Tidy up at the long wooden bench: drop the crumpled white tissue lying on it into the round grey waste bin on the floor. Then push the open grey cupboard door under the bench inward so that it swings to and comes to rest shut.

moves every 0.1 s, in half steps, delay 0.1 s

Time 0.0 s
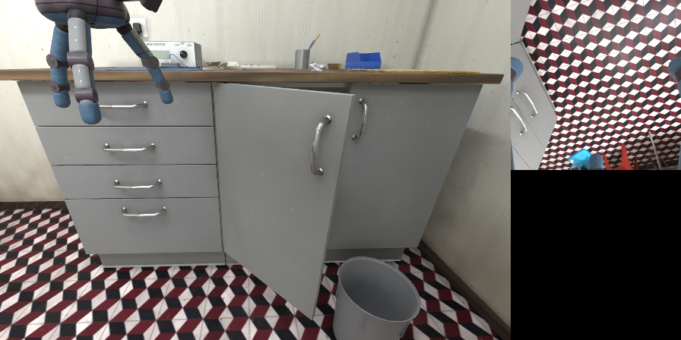C525 R449512331500600500432500427142t500418647i571541647m429541647e465451312

hold
R502500503504500500500t500506500i495497500m505497500
R508500509511498498500t500512500i490494500m510494500
R518498517518498496500t500511500i490494500m510494500
R525496525525498491500t500509499i491495499m509495499
R532492532533496489500t500506500i491495500m509495500
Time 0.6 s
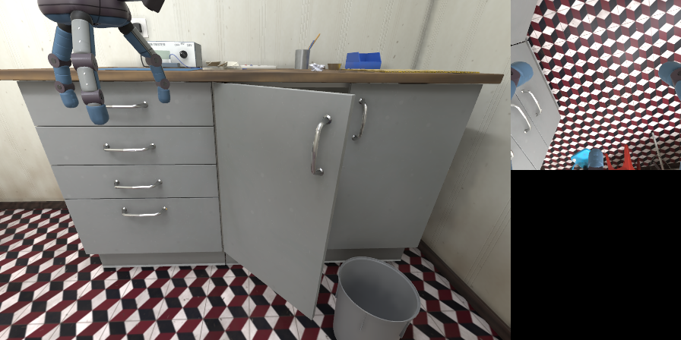C525 R450512333501600505432504427126t500429647i562535647m438535647e465451311

R537486541538494489500t500505500i490495500m510495500
R545480550542492488500t500506500i496498500m504498500
R551474556544492487500t500507500i496498500m504498500
R558468563543492485500t500508500i497498500m503498500
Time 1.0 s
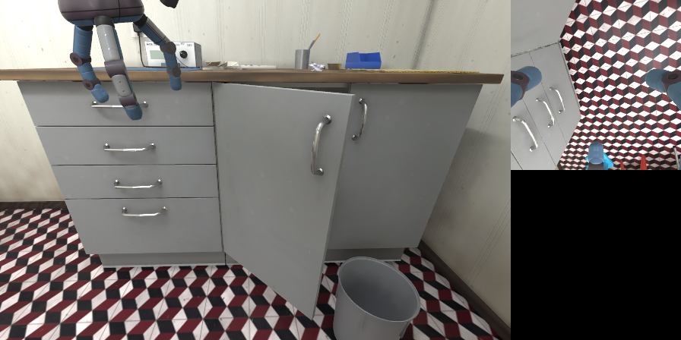C525 R456510339507597525435523428106t500436647i552530647m448530647e468451305

R563462572543492485500t500500501i494496500m506496500
R571460581540492485500t500509500i481489498m519489498
R577460586536492482500t500501500i499500500m501500500
R584462589530492484500t500506499i497498500m503498500
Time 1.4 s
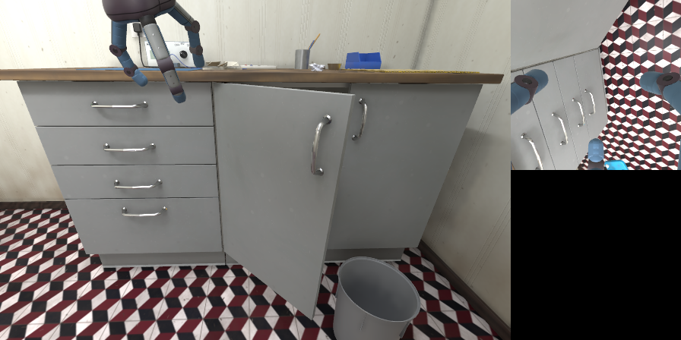C525 R466504352513587548441545433091t500442647i544526647m456526647e474451303

R587466592524492483500t500498499i509505500m491505500
R588470593521492485500
R589472595518492487500t500498500i505503500m495503500
R588474596516492488500
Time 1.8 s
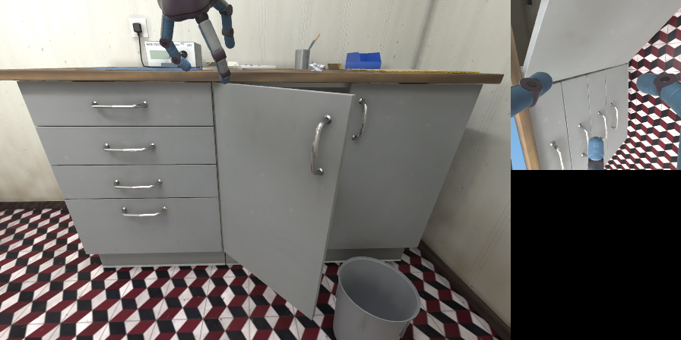C525 R481498367518577561449560438092t500445646i546527646m454527646e483451309

R588476596514492489500
R588476596513492487500
R589478598513490487500
R589476598511490488500
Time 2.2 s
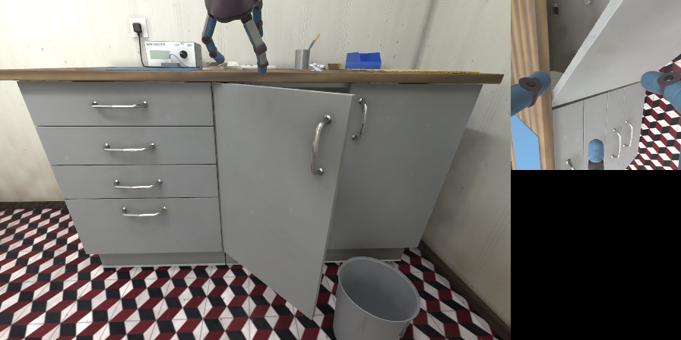C525 R498494386520570569458570442096t500444646i548528647m452528647e497451322

R587476599513490490500
R586476597514490489500
R584476598514490489500
R584476598513492487500
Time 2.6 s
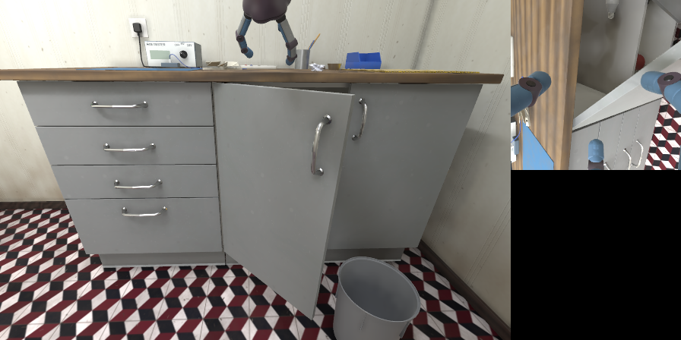C525 R511490400520565574465575444096t500444646i548528647m452528647e506450331

R585474600513492487500
R584474601510492486500
R584476601510492486500
R582482602508492486500
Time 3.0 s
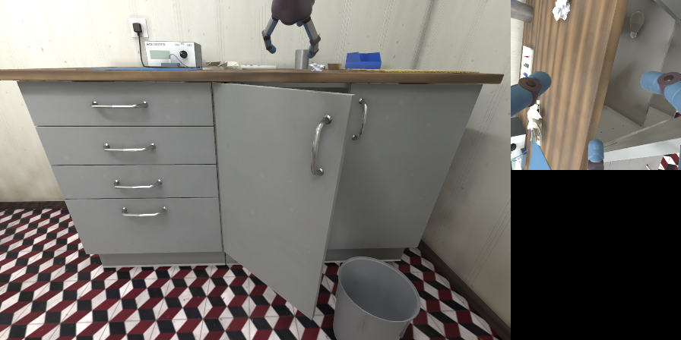C525 R525486417520557579474581448096t500444646i548528647m452528647e517451344

R581488605506492487500
R581496605501492490500
R581500608497492492500
R575506599494492494500
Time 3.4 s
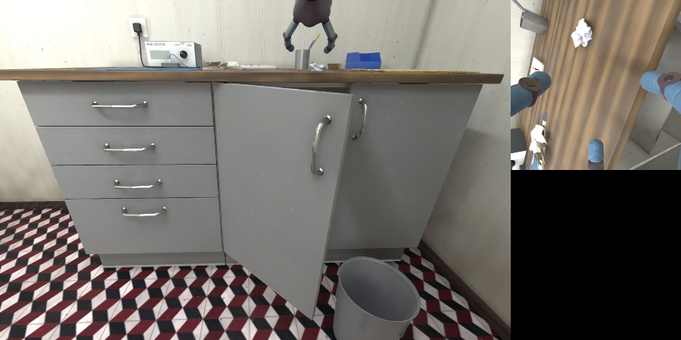C525 R541484437520553582483584449096t500444646i548528647m452528647e532451364

R565510589492492495500
R549512571492492498500
R538512554490494499500
R524508535
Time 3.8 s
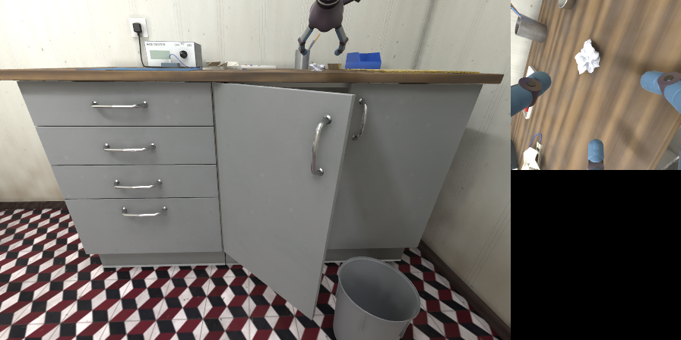C525 R550485450518556581487583446096t500444646i548528647m452528647e540451375

R513504518496498500500
hold
hold
hold
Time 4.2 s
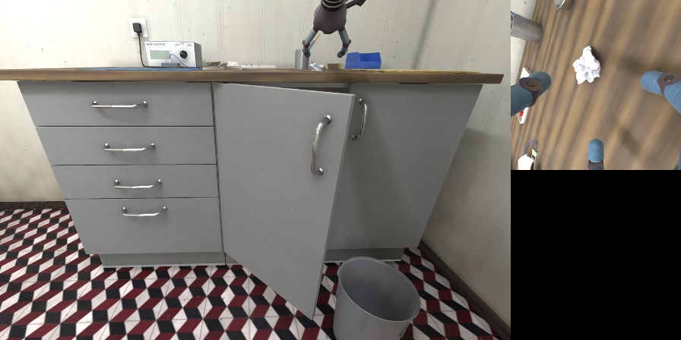C525 R554487455516559579488581443096t500444646i548528647m452528647e543451381

R503504520
R505506539497500499500
R507508561496500500500
R510510569494500501500
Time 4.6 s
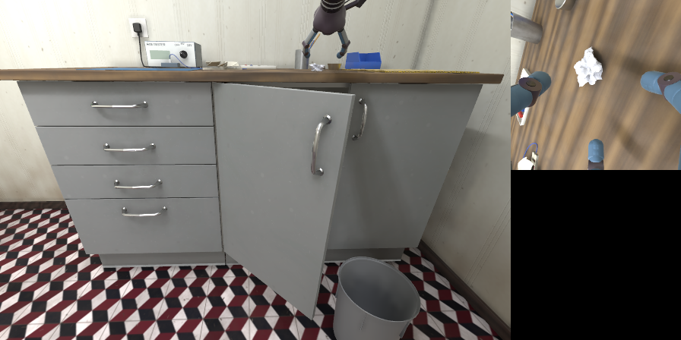C525 R554487458516559579488581442096t500444646i548528647m452528647e544451383

R508508563494500501500
R507506550
R503504528
hold
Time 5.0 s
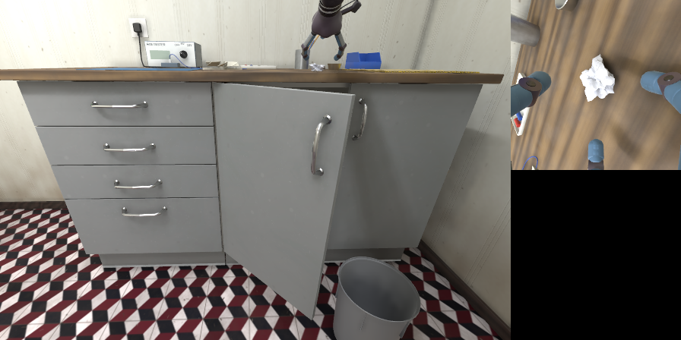C525 R555489468516562577488579440096t500444646i548528647m452528647e545451395

hold
hold
R500502500
R500510500e503510501
R500522500e503522501
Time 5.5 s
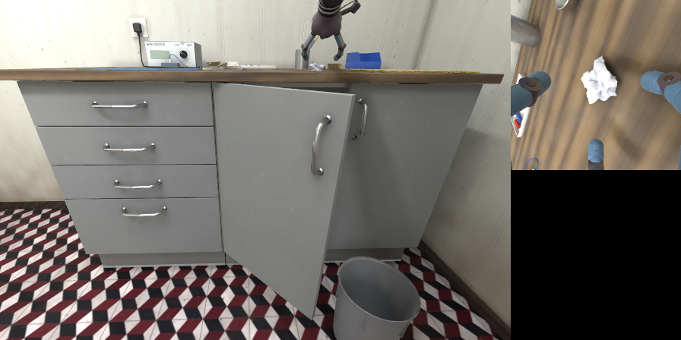C525 R556489469516562577488579440096t500444646i548528647m452528647e545451397

R500530500e503530501
R500528500e501526502
hold
hold
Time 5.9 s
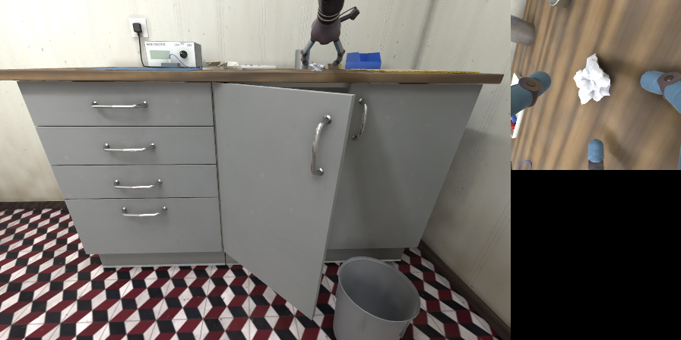C525 R556493469516562577488579440096t500444646i548528647m452528647e545455396

R500500500
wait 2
R501502506498500501500t500506500i496497500m504497500
R502504515
R505508530496500500500i496497500m504497500
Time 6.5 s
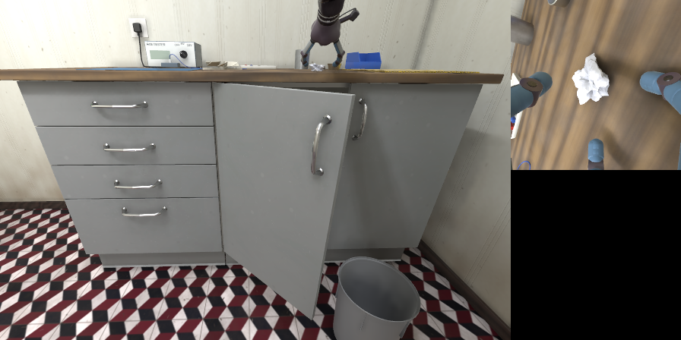C525 R556494469516562577487579439091t500447647i547527647m453527647e545456397

R505510542494500501500t500504500i496498500m504498500
R505514553491500501500t500504500i496498500m504498500
R505516558489500502500t500505500i496498500m504498500
R507516557489500502500t500505500i496498500m504498500
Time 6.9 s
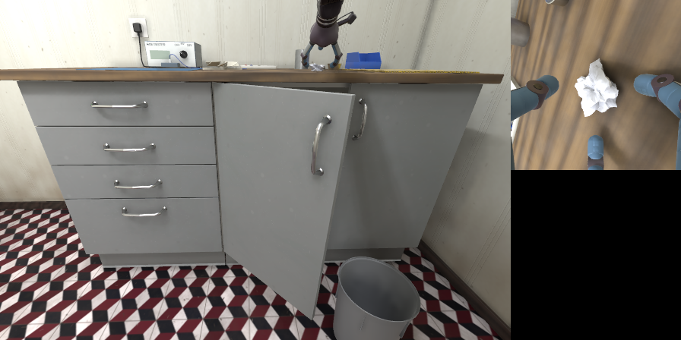C525 R557496478515565574487576436079t500453647i542524647m458524647e547456407

R507516552489500502500t500505500i496498500m504498500
R505514542489500502500t500505500i496498500m504498500
R503510531492500503500t500505500i496498500m504498500
R502508518t500505500i496497500m504497500
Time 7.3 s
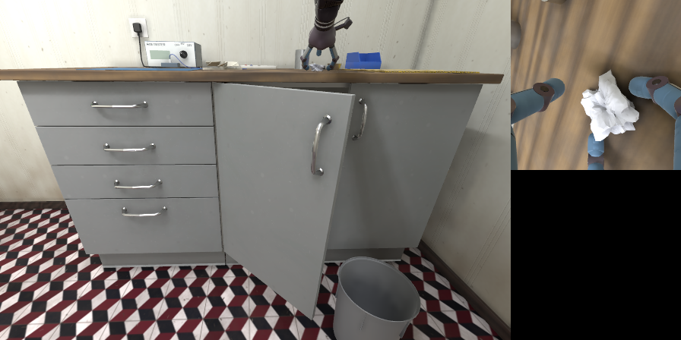C525 R558498485515569570486572432070t500459647i538522647m462522647e548456415

R501504509497500502500t500505500i496497500m504498500
R499504503t500505500i495498500m505498500
R500502500497500499500t500505500i495498500m505498500
R500502500t500505500i495498500m505498500
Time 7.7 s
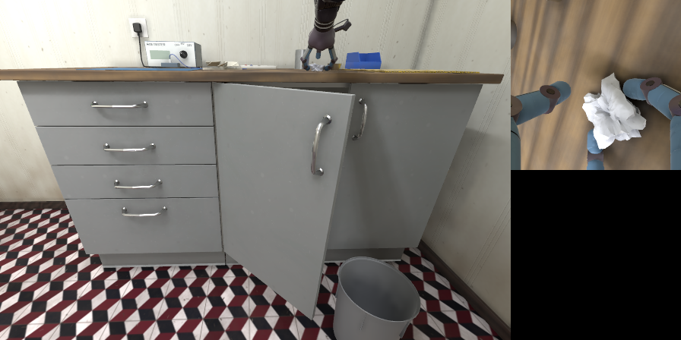C525 R558499486514571569485571431058t500465647i533518647m467519647e548456419

R500502500497500499500t500505500i495498500m505498500
R498502501t500505500i495498500m504498500
R500502500t500505500i495498500m504498500
R500502500498500501500t500505500i495498500m505498500
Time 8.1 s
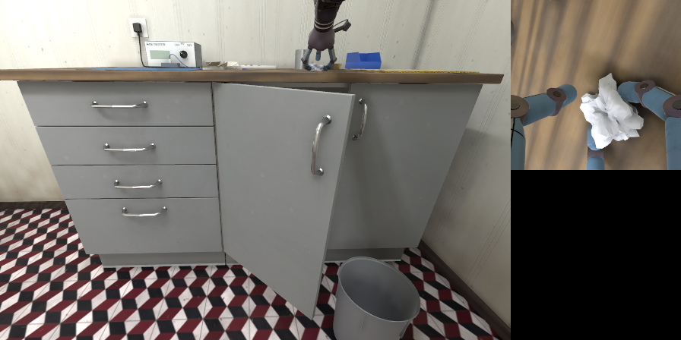C525 R558500486514572568486570430047t500471647i528516647m471516647e548456419

R500504500t500505500i495498500m505498500
R500504500497500502500t500505500i495498500m505498500
Rt500505500i495498500m505498500
Rt500505500i494498500m505498500
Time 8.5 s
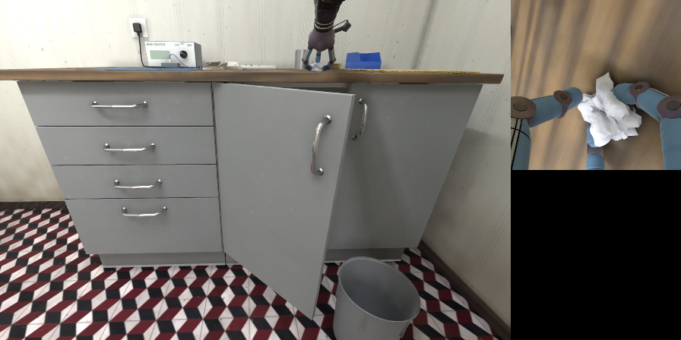C525 R558500486514573567485569429037t500477647i525513647m475513647e548456419

R501502502497500499500t500505500i494498500m505498500
R501504502t500505500i494498499m506498499
R499504503497500499500t500505500i493498499m506498499
Rt500505500i493498499m506498499
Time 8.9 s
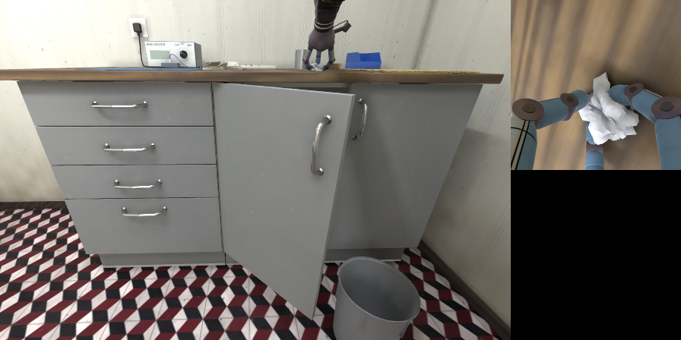C525 R558501486514573567485568428027t500484647i521510647m478511647e549455420

R498502501498500501500t500505500m506499500
R500502500t500505500i494498499m506499500
R500504500498500501500t500505500i493498499m506499500
Rt500505500m507499500
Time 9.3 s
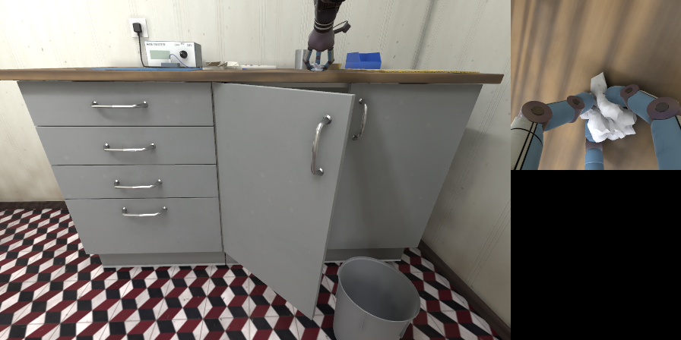C525 R558501486513574566485567428019t500489647i518508647m481508647e549456420

R501502502497500499500t500506499i493499499m507499499
Rt500507499i493499499m503502499
R501500502500500500500t500507499i497501499
R501494502506500499500t500505497i492498497m509498497
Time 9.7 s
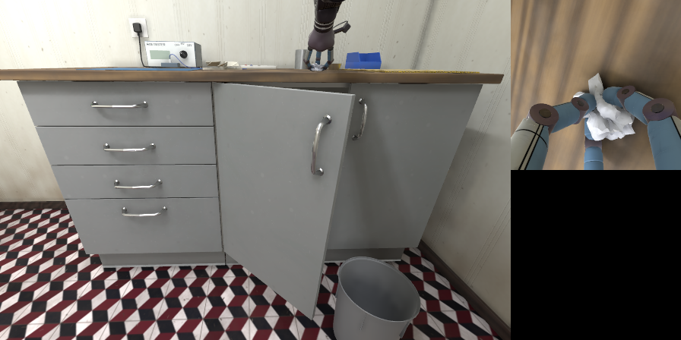C525 R558501486513575565485567427014t500493648i516507648m482507647e549455421

R499484498512500497500t500510493i485494492m517493493
R499472494520500495500t500515490i478490488m523489488
R496462486525500494500t500515491i478490488m522489488
R495460477526500496500i480490488
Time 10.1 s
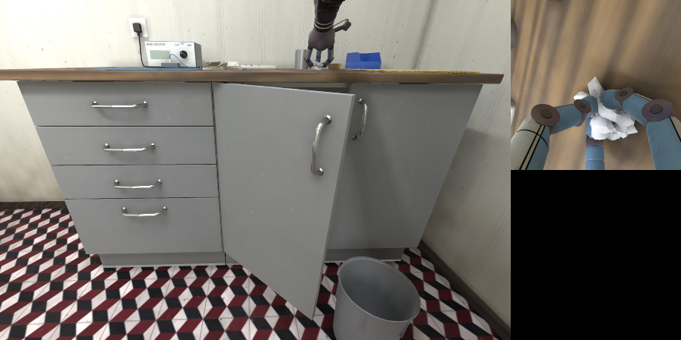C525 R558498486515569571486572432006t500495646i513506646m487506646e548456418

R494462471521500496500
R494472468517500497500
R495480473511500498500
R496490482506500499500
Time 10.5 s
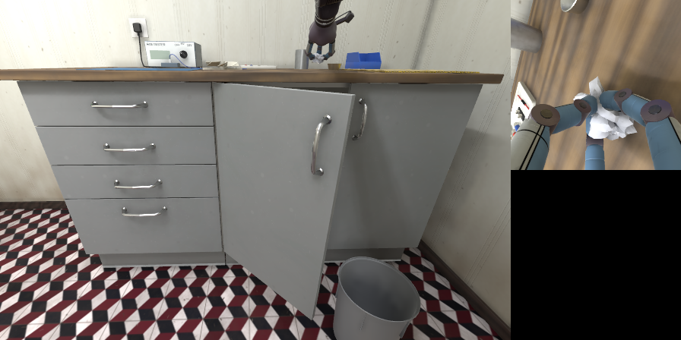C525 R557492481516560578488580441005t500495646i512505646m488506646e546455409

hold
hold
hold
R510500482
R518502461498504501500
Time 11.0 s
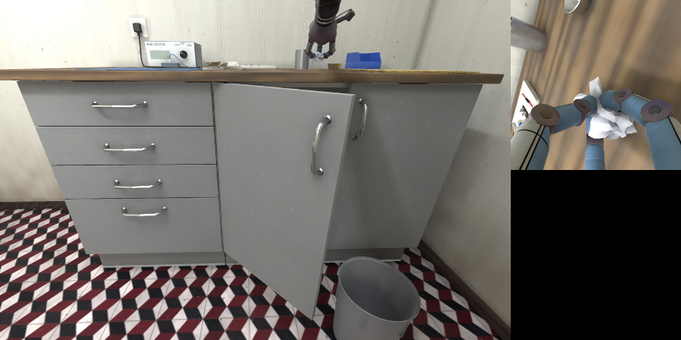C525 R556491480517558580488581443005t500495646i512505646m488506646e546456406

R531502432499506503500
R538500413499508503500
R545498394500510504500
R549498382502512503500
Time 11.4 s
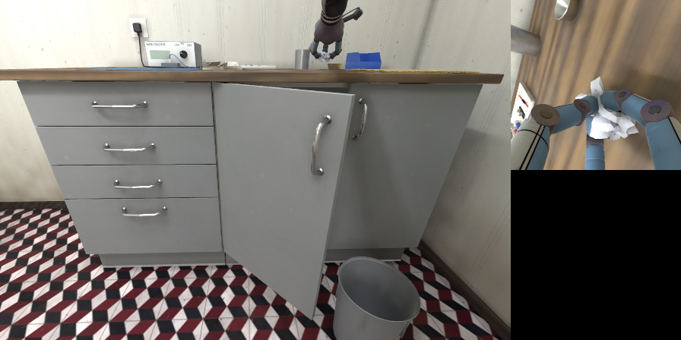C525 R560492471518559579486581443005t500495646i512505646m488506646e548456397

R552498376500512504500
R556502374500512504500
R557506375497512507500
R558510377496514509500
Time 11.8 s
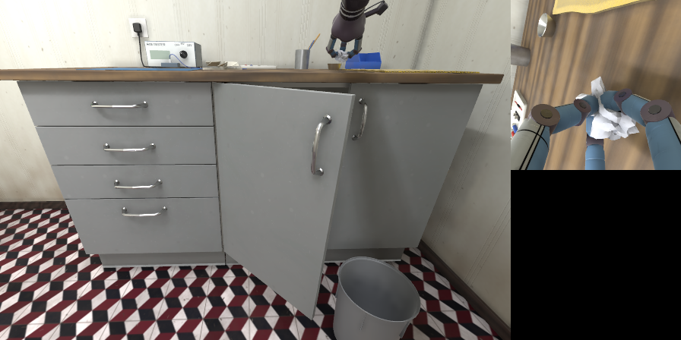C525 R569491451522559578480581445005t500495646i512505646m488506646e554455378

R558514377495514510500
R559518379494514513500
R558520377492512514500
R559522379491512515500
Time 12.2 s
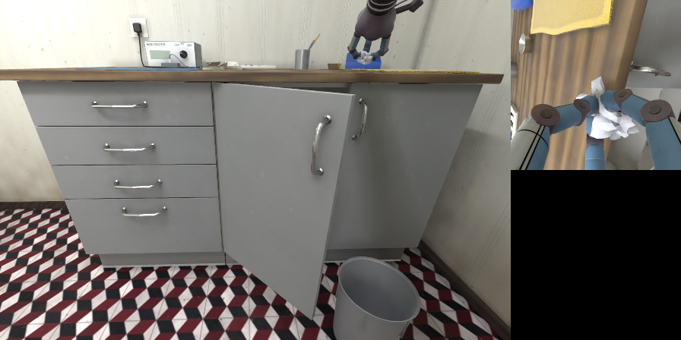C525 R579493430524562575471578445005t500495646i512505646m488506646e561455359

R559520379491512515500
R559520379491514515500
R559518379492514514500
R557518380491514512500
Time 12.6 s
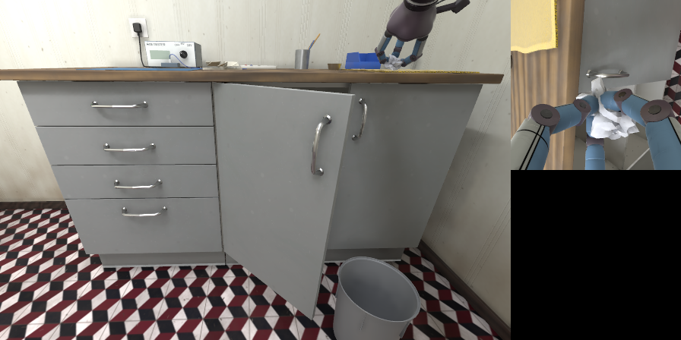C525 R588497409523567570460573444005t500495646i512505646m488506646e569456341

R553516392491512512500
R545516406492510510500
R536512428494508509500
R526510446494506506500
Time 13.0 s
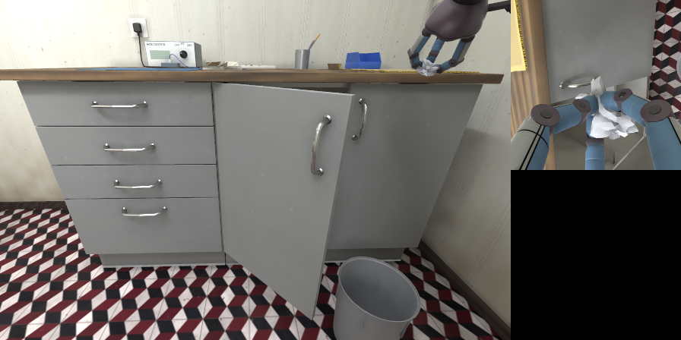C525 R598500390523572565451567444005t500495646i512505646m488506646e576456326

R514506470
R508504486
hold
hold
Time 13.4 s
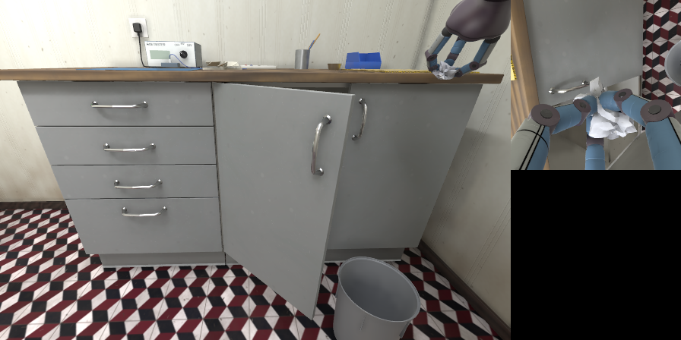C525 R601501383523574563448564443005t500495646i512505646m488506646e579456320

R500500500
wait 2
R500506500
R500514500e502514499
R500522500e502522499
R500530500e502530499
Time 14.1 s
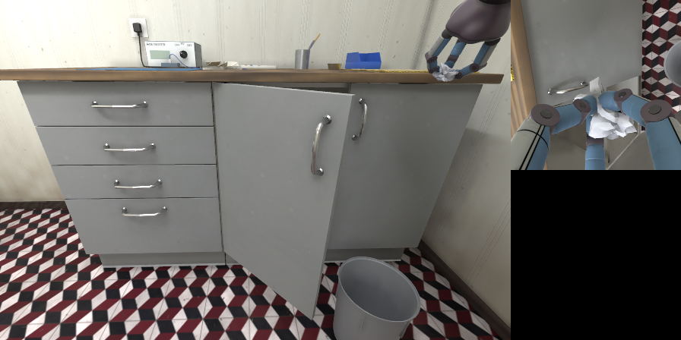C525 R601502383523574563448564443005t500495646i512505646m488506646e579456320

R500538500e500538500
R500548500e501546502
R500556500e501552502
R500562500e502556503
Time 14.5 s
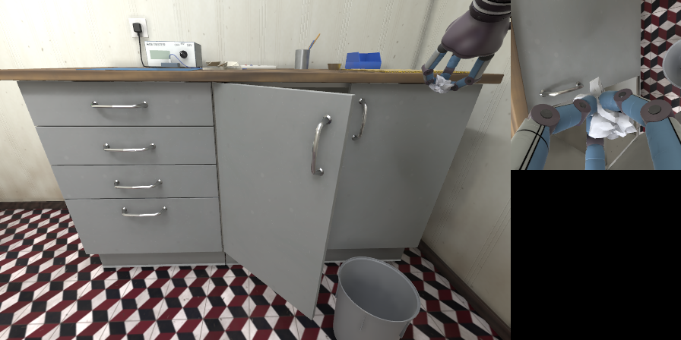C525 R601509383523574563448564443005t500495646i512505646m488506646e579462320

R500568500e503558505
R500570500e504558507
R500568500e503558505
R498566501e502558503
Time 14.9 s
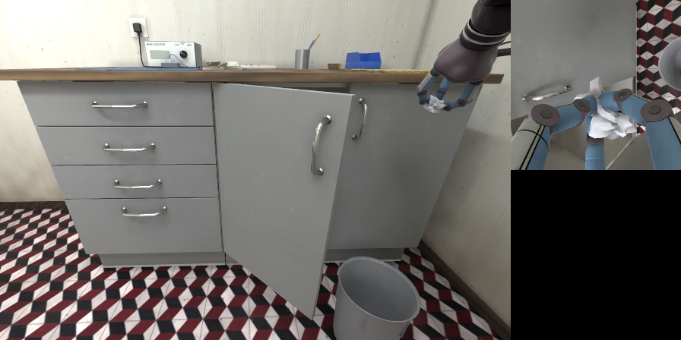C525 R601520383522575562448563443005t500495646i512505646m488506646e579472321

R498566501e502558503
R498566501e501558502
R500564500e503558501
R500564500e503558501
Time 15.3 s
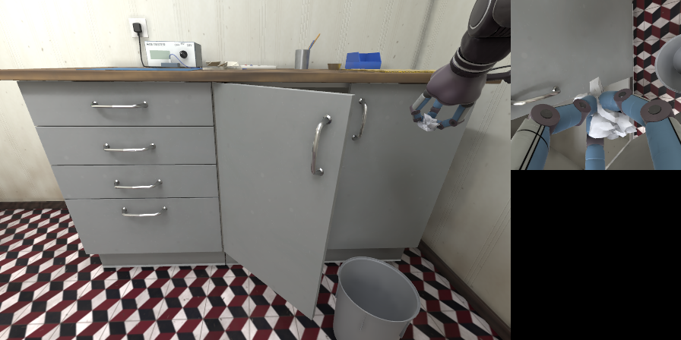C525 R601530383522576562448563442005t500495646i512505646m488506646e579482321

R500564500e503558501
R500564500e503558501
R500566500e503558501
R500566500e503558501
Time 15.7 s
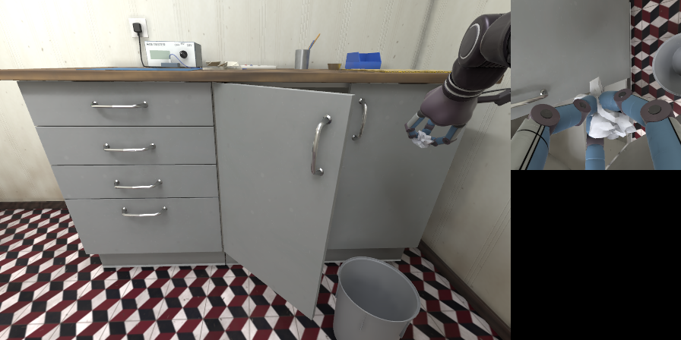C525 R601540383522575562448563442005t500495646i512505646m488506646e579492321

R500566500e502558503
R500568500e501558502
R500564500e503558501
R500564500e503558501
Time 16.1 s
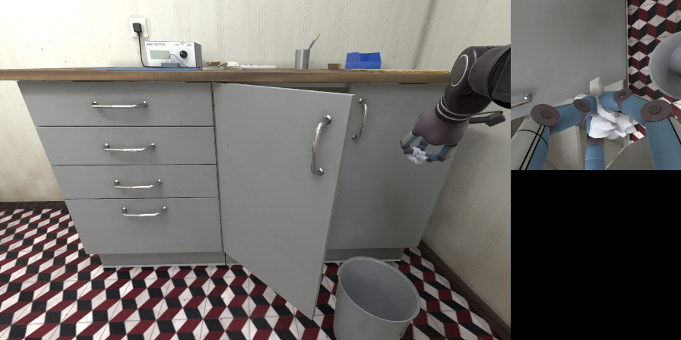C525 R601550383522576562447562442005t500495646i512505646m488506646e579502321

R500564500e503558501
R500566500e501558502
R500566500e501558502
R500566500e501558502
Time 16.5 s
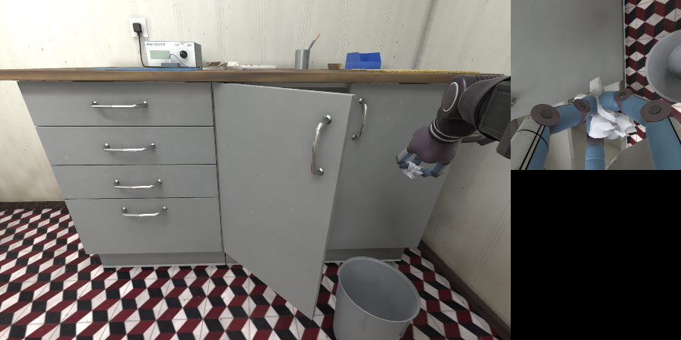C525 R601560383522575562448563442005t500495646i512505646m488506646e579512321

R500566500e501558502
R500564500e501558502
R500566500e501558502
R500564500e500558500
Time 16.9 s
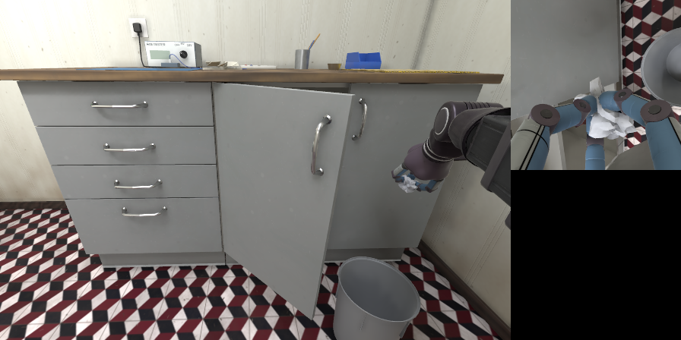C525 R601570383522575562448563442005t500495646i512505646m488506646e579522321

R500566500e501558502
R500564500e501558502
R500564500e500558500
R500564500e500558500
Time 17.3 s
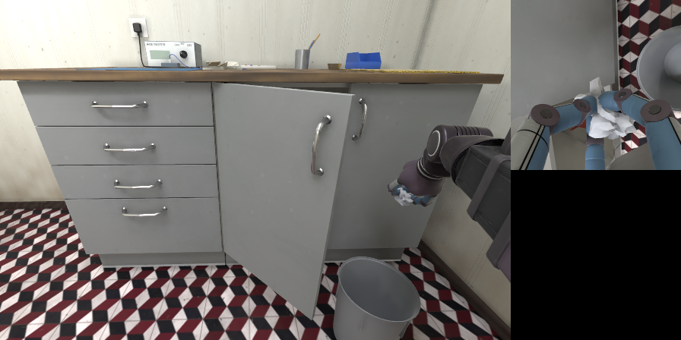C525 R601580383522575562448563442005t500495646i512505646m488506646e579532321

R500566500e501558502
R500566500e501558502
R500564500e501558502
R500560500e501558497
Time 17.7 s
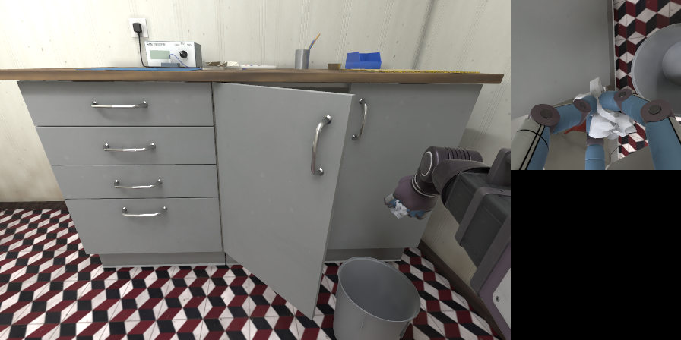C525 R601590383522575562448563442005t500495646i512505646m488506646e579542321

R500554500e500558496
R500546500e499552494
R500536500e500540496
R500526500e500526500
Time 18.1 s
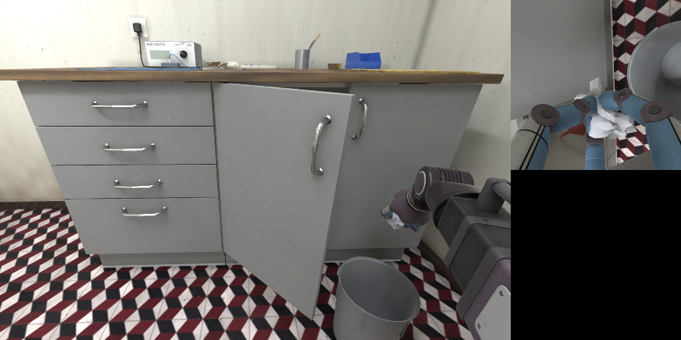C525 R601599383523574563448564444005t500495646i512505646m488506646e579554320

R500516500e500516500
hold
hold
hold
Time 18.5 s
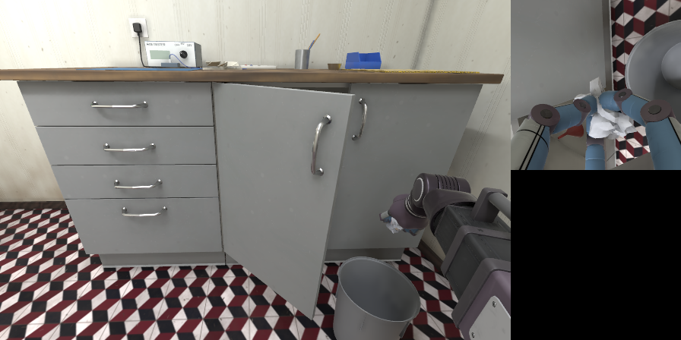C525 R601601383523574563448564443005t500495646i512505646m488506646e579556320

hold
R500504500
R500514500e500512500
R500526500e500526500
R500542500e500540500
R500556500e501550502
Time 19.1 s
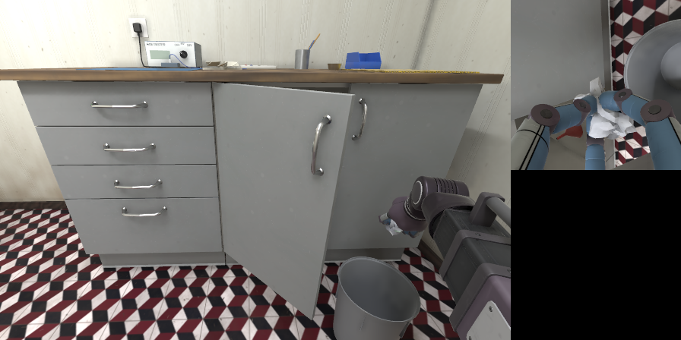C525 R601605383523574563448564443005t500495646i512505646m488506646e579559321

R500568500e503558505
R500572500e504558507
R500570500e503558505
R498566501e501558502
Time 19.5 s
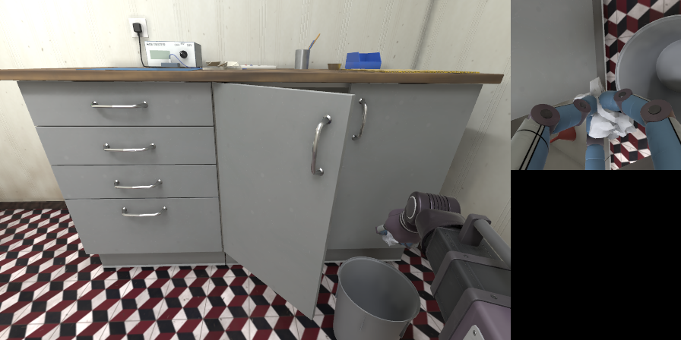C525 R601614383522575562448563442005t500495646i512505646m488506646e579566321

R498566501e501558502
R500566500e500558500
R500564500e502558499
R500566500e502558499
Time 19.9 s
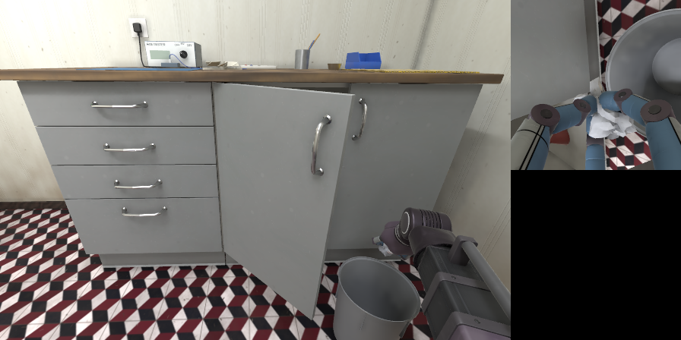C525 R601624383522576562448563442005t500495646i512505646m488506646e579576321

R500566500e500558500
R500566500e501558502
R500566500e502558499
R500564500e502558499
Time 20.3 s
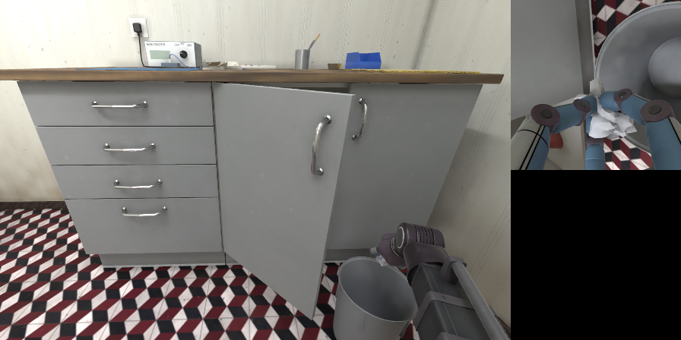C525 R601635383522576562448563442005t500495646i512505646m488506646e579589321

R500564500e502558499
R500558500504500500500e500558496
R500546500e499552494
R500530500e499536494
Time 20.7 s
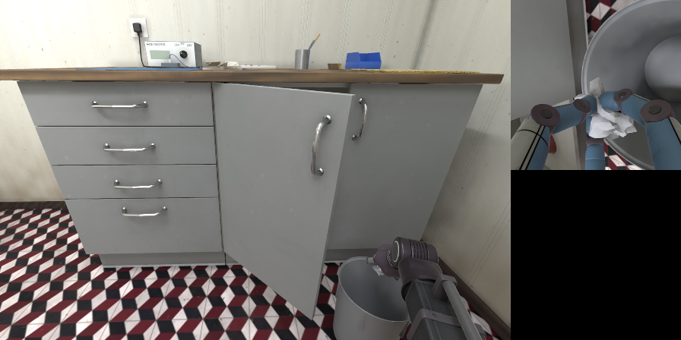C525 R601644383522575562448563443005t500495646i512505646m488506646e579596321

hold
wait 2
Ri482491489m518491489
Rt500504496i490496494m510495494
Rt500482501i509507500m491506500
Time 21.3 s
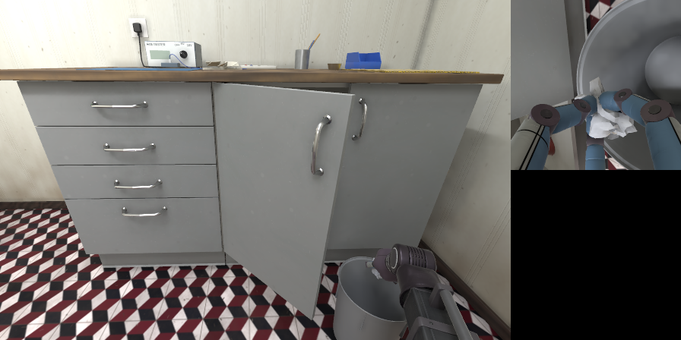C525 R601646383522574563448564444005t500495646i512505646m488506646e579601321

Rt500467500i523515501m477514501
Rt500469500i526517501m475516501
Rt500477500i523515500m477515500
Rt500490500i510506500m490507500
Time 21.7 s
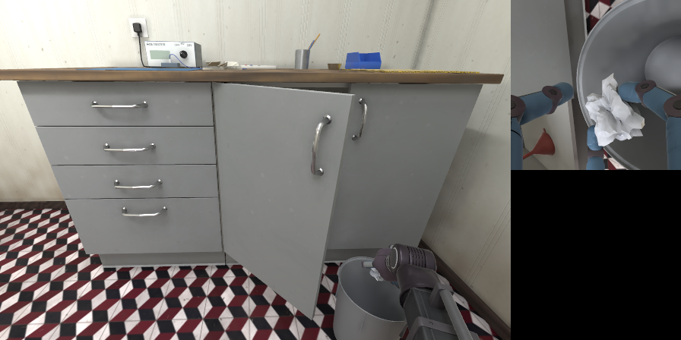C525 R601646383522574563448564443059t500463647i533519647m467518647e579601321

Ri502501500m498502500
Ri498499500m502499500
Ri498499500
Rm501499500
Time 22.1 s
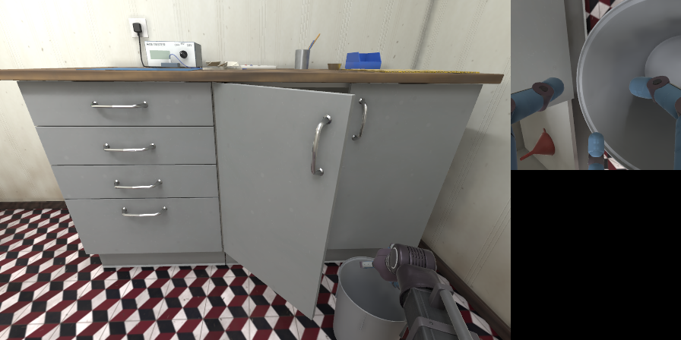C525 R601646383522574563448564443072t500457647i538522646m462523646e579601321

hold
hold
R498500497t500501500
R486500485498504497500t500505500i496498500m504497500
R469500470497508492500
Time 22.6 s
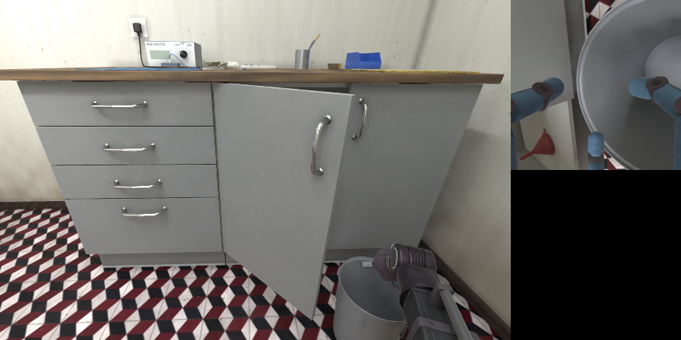C525 R601646383522574563448564443071t500457647i538522646m463522646e579601320

R450500449494514487500t500506500i496498500m504497500
R435500432492516484500t500506500i496497500m504498500
R421502417488520481500t500506500i496497500m504498500
R412504411484524482500t500506500i496497500m504498500
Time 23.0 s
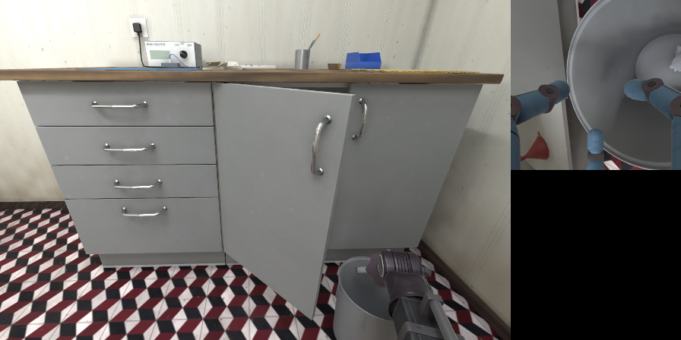C525 R594647376531574559448565445060t500464647i534520646m467519646e569601315

R400504411482526483500t500506500i496498500m504498500
R393504418481524484500t500506500i496498500m504498500
R386502430483522484500t500506500i496498500m504498500
R380500440485518488500t500506500i496498500m504498500
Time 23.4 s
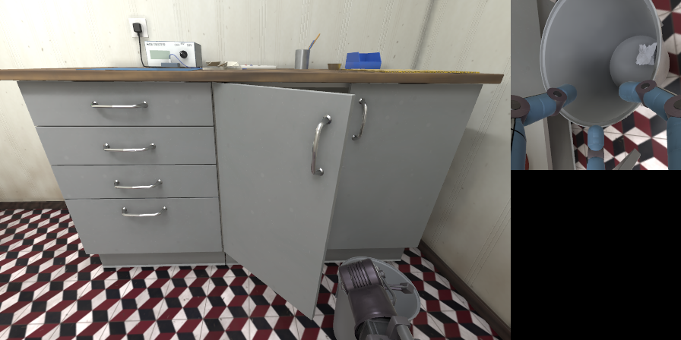C525 R576647359547576545447566446046t500472647i528516646m472516646e543601306

R374498456492514491500t500506500i496498500m504498500
R370496468t500506500i496498500m504498500
R367494486505498497500t500506500i496498500m504498500
R367492502511490503500t500506500i496498500m504498500
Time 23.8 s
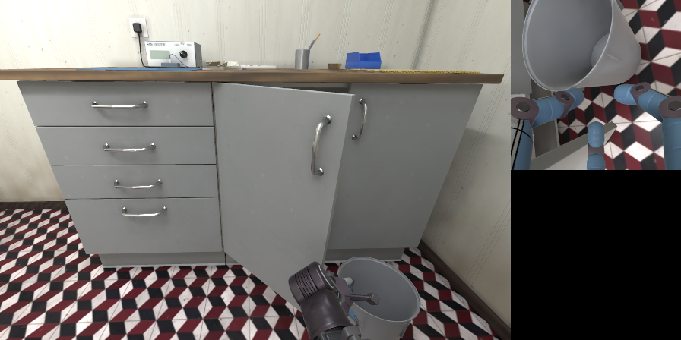C525 R555647352555574538447566447034t500480647i524514646m476514646e524601303

R371492523518482506500t500506500i496498500m504497500
R377492541521476511500t500506500i496498500m504497500
R389490560522470512500t500506500i496498500m504497500
R403488574521466515500t500506499i496497500m504498500
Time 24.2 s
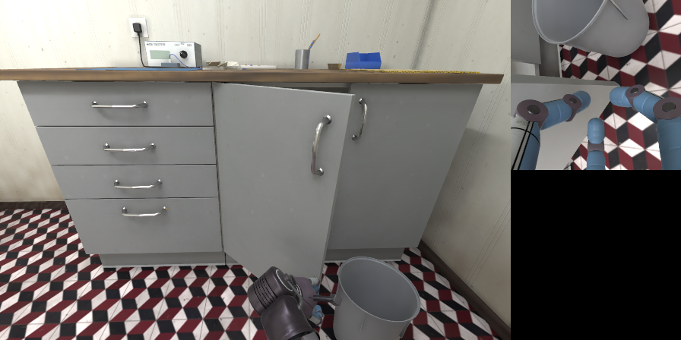C525 R536645355550572548450569448024t500486647i520512646m480511646e513601301

R429486584520466513500t500506499i496497500m504498500
R458486585518472510500t500505500i496497500m504498500
R489488573511480507500t500504500i496498500m504498500
R510492557508488505500i496498500m504498500
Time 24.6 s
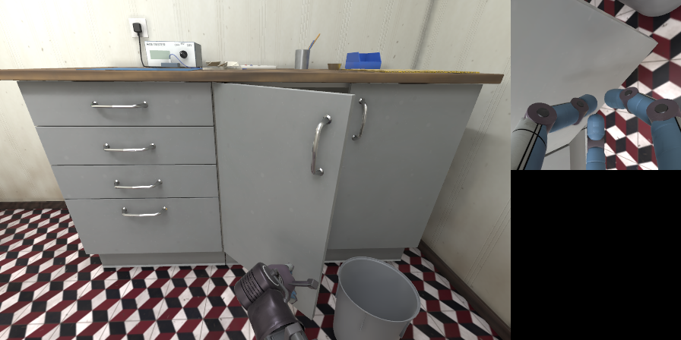C525 R522643368534569564454572448012t500493646i516509647m485509647e510601305

R522496543i496498500m504497500
R529498536i496497500m504497500
R534500536503502505500i495497500m504497500
R540500539505504511500i495497500m505497500
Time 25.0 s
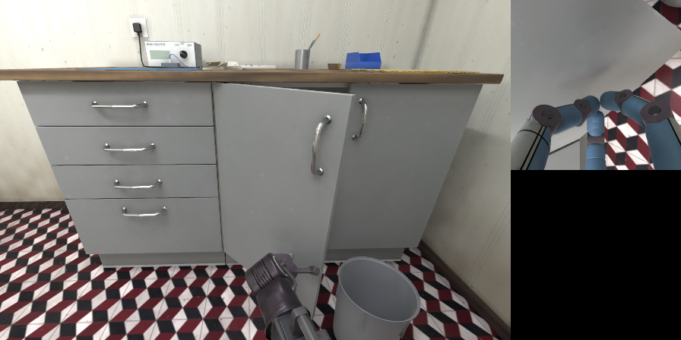C525 R524642377530567568455573448004t500496646i511506647m489506647e514601311

R546500544508506521500i495497499m505497499
R550500551511508529500i494497499m506497499
R557500561512510535500t500503498i494496496m506496496
R558498567513514539500t500505498
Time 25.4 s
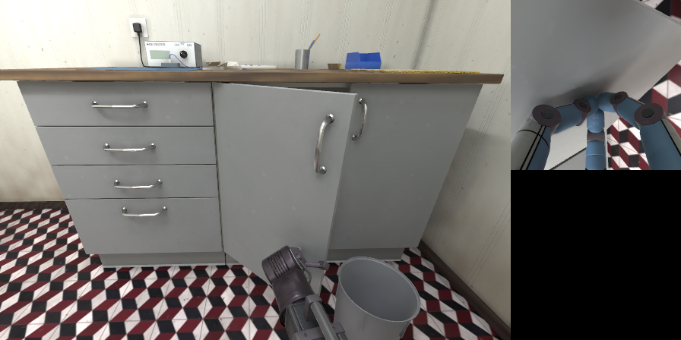C525 R531642384525567570447570452000t500495647i508505648m492505648e521601317

R558498575511514540500i494497496m506497496
R557498580509516541500
R554500584508514540500
R551500586506514536500
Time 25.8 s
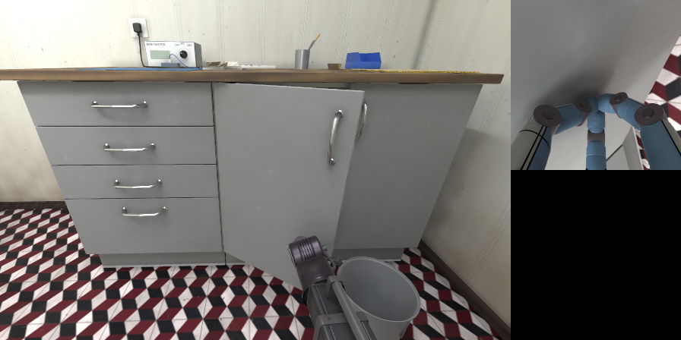C525 R541642396515567573429558461000t500496647i508505647m492505647e534601327

R546500589505512530500t500503498i495497497m505497497
R540500591504510526500
R536500593503508520500
R530500594502506515500
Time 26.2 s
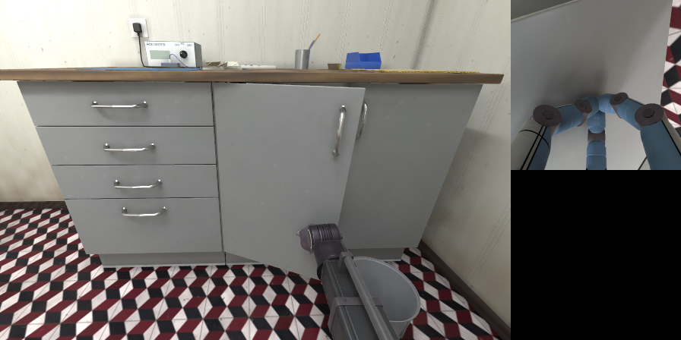C525 R549642411507567574416544468000t500496646i508505647m492505647e544601341

R525500590502504511500
R519500584
R516500575t500503498m504497497
R512500568i496497497
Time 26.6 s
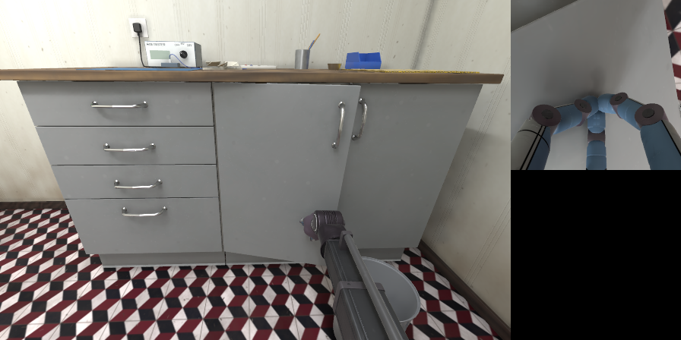C525 R554642428504567574412538471000t500495646i508505647m492505647e550601359

R507500557m504498498
R505500546t500502499i496498498
R503500536
R502500527
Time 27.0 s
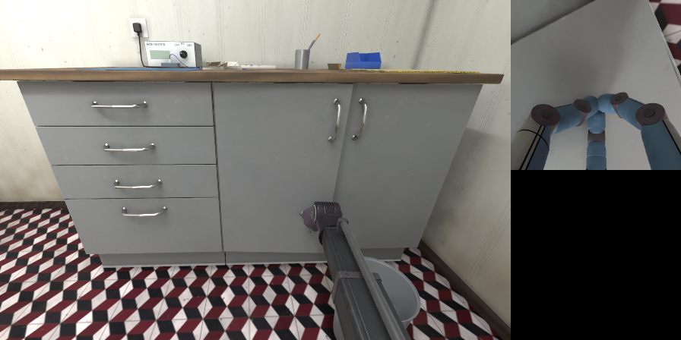C525 R555642437504567574412538471000t500495646i508505646m492505647e551601366

R501500516
hold
hold
hold
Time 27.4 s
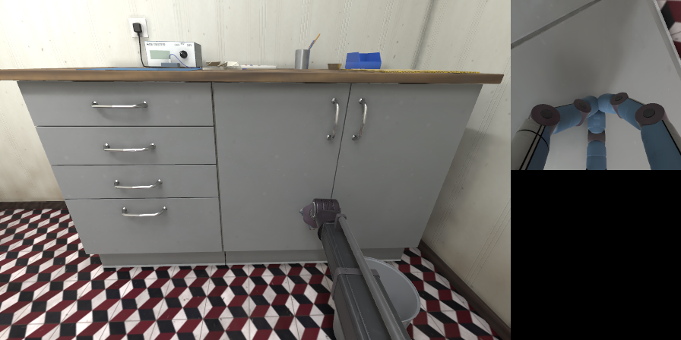C525 R555642440504567574412538471000t500495646i508505647m492505647e551601369

R501500483t500501499i497498498m503498498
R501500464t500486503i510506502m491506502
R503500440t500457505i533519504m467519504
R504500422t500440501i546527502m454527502
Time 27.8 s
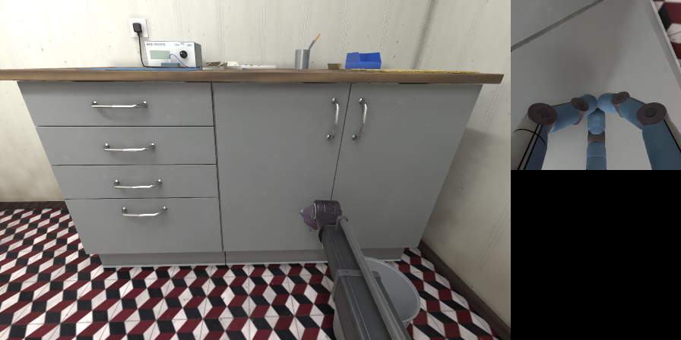C525 R556642437504567574412538471011t500488648i512508647m489508648e551601367

R504500408i540523499m460523499
R505500398t500474495i526515496m473515496
R504500404m487507496
R503502418i506503498
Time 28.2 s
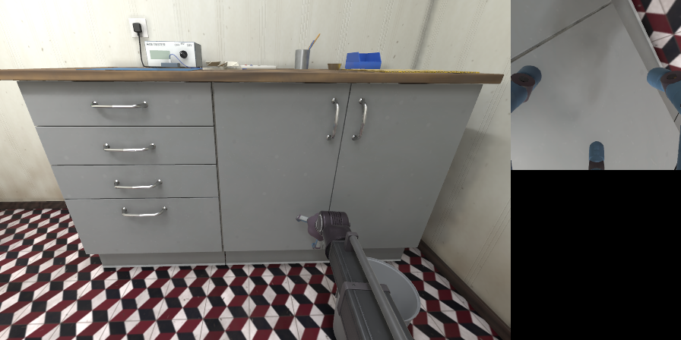C525 R556642422504567574412538471115t500433647i556533648m444533648e552601353

R502502438
R501502457i501499499m500499499
R500500474m500499500
hold
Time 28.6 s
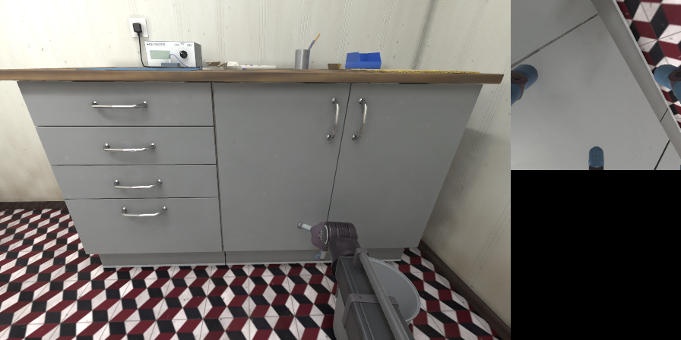C525 R556642411504567574412538471121t500432646i559534647m441534646e552601341

hold
Rt500501500
hold
hold
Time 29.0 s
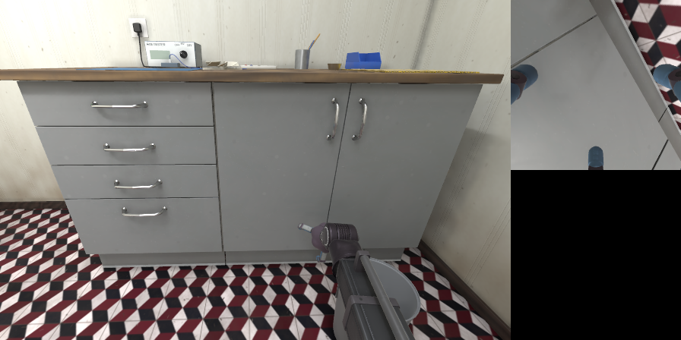C525 R556642410504567574412538471120t500432646i559534646m441534647e552601339

hold
hold
hold
hold
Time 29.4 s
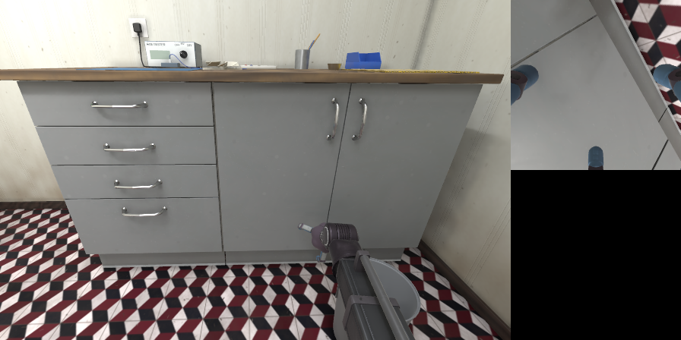C525 R556642410504567574412538471120t500432646i559534646m441534647e552601340

done
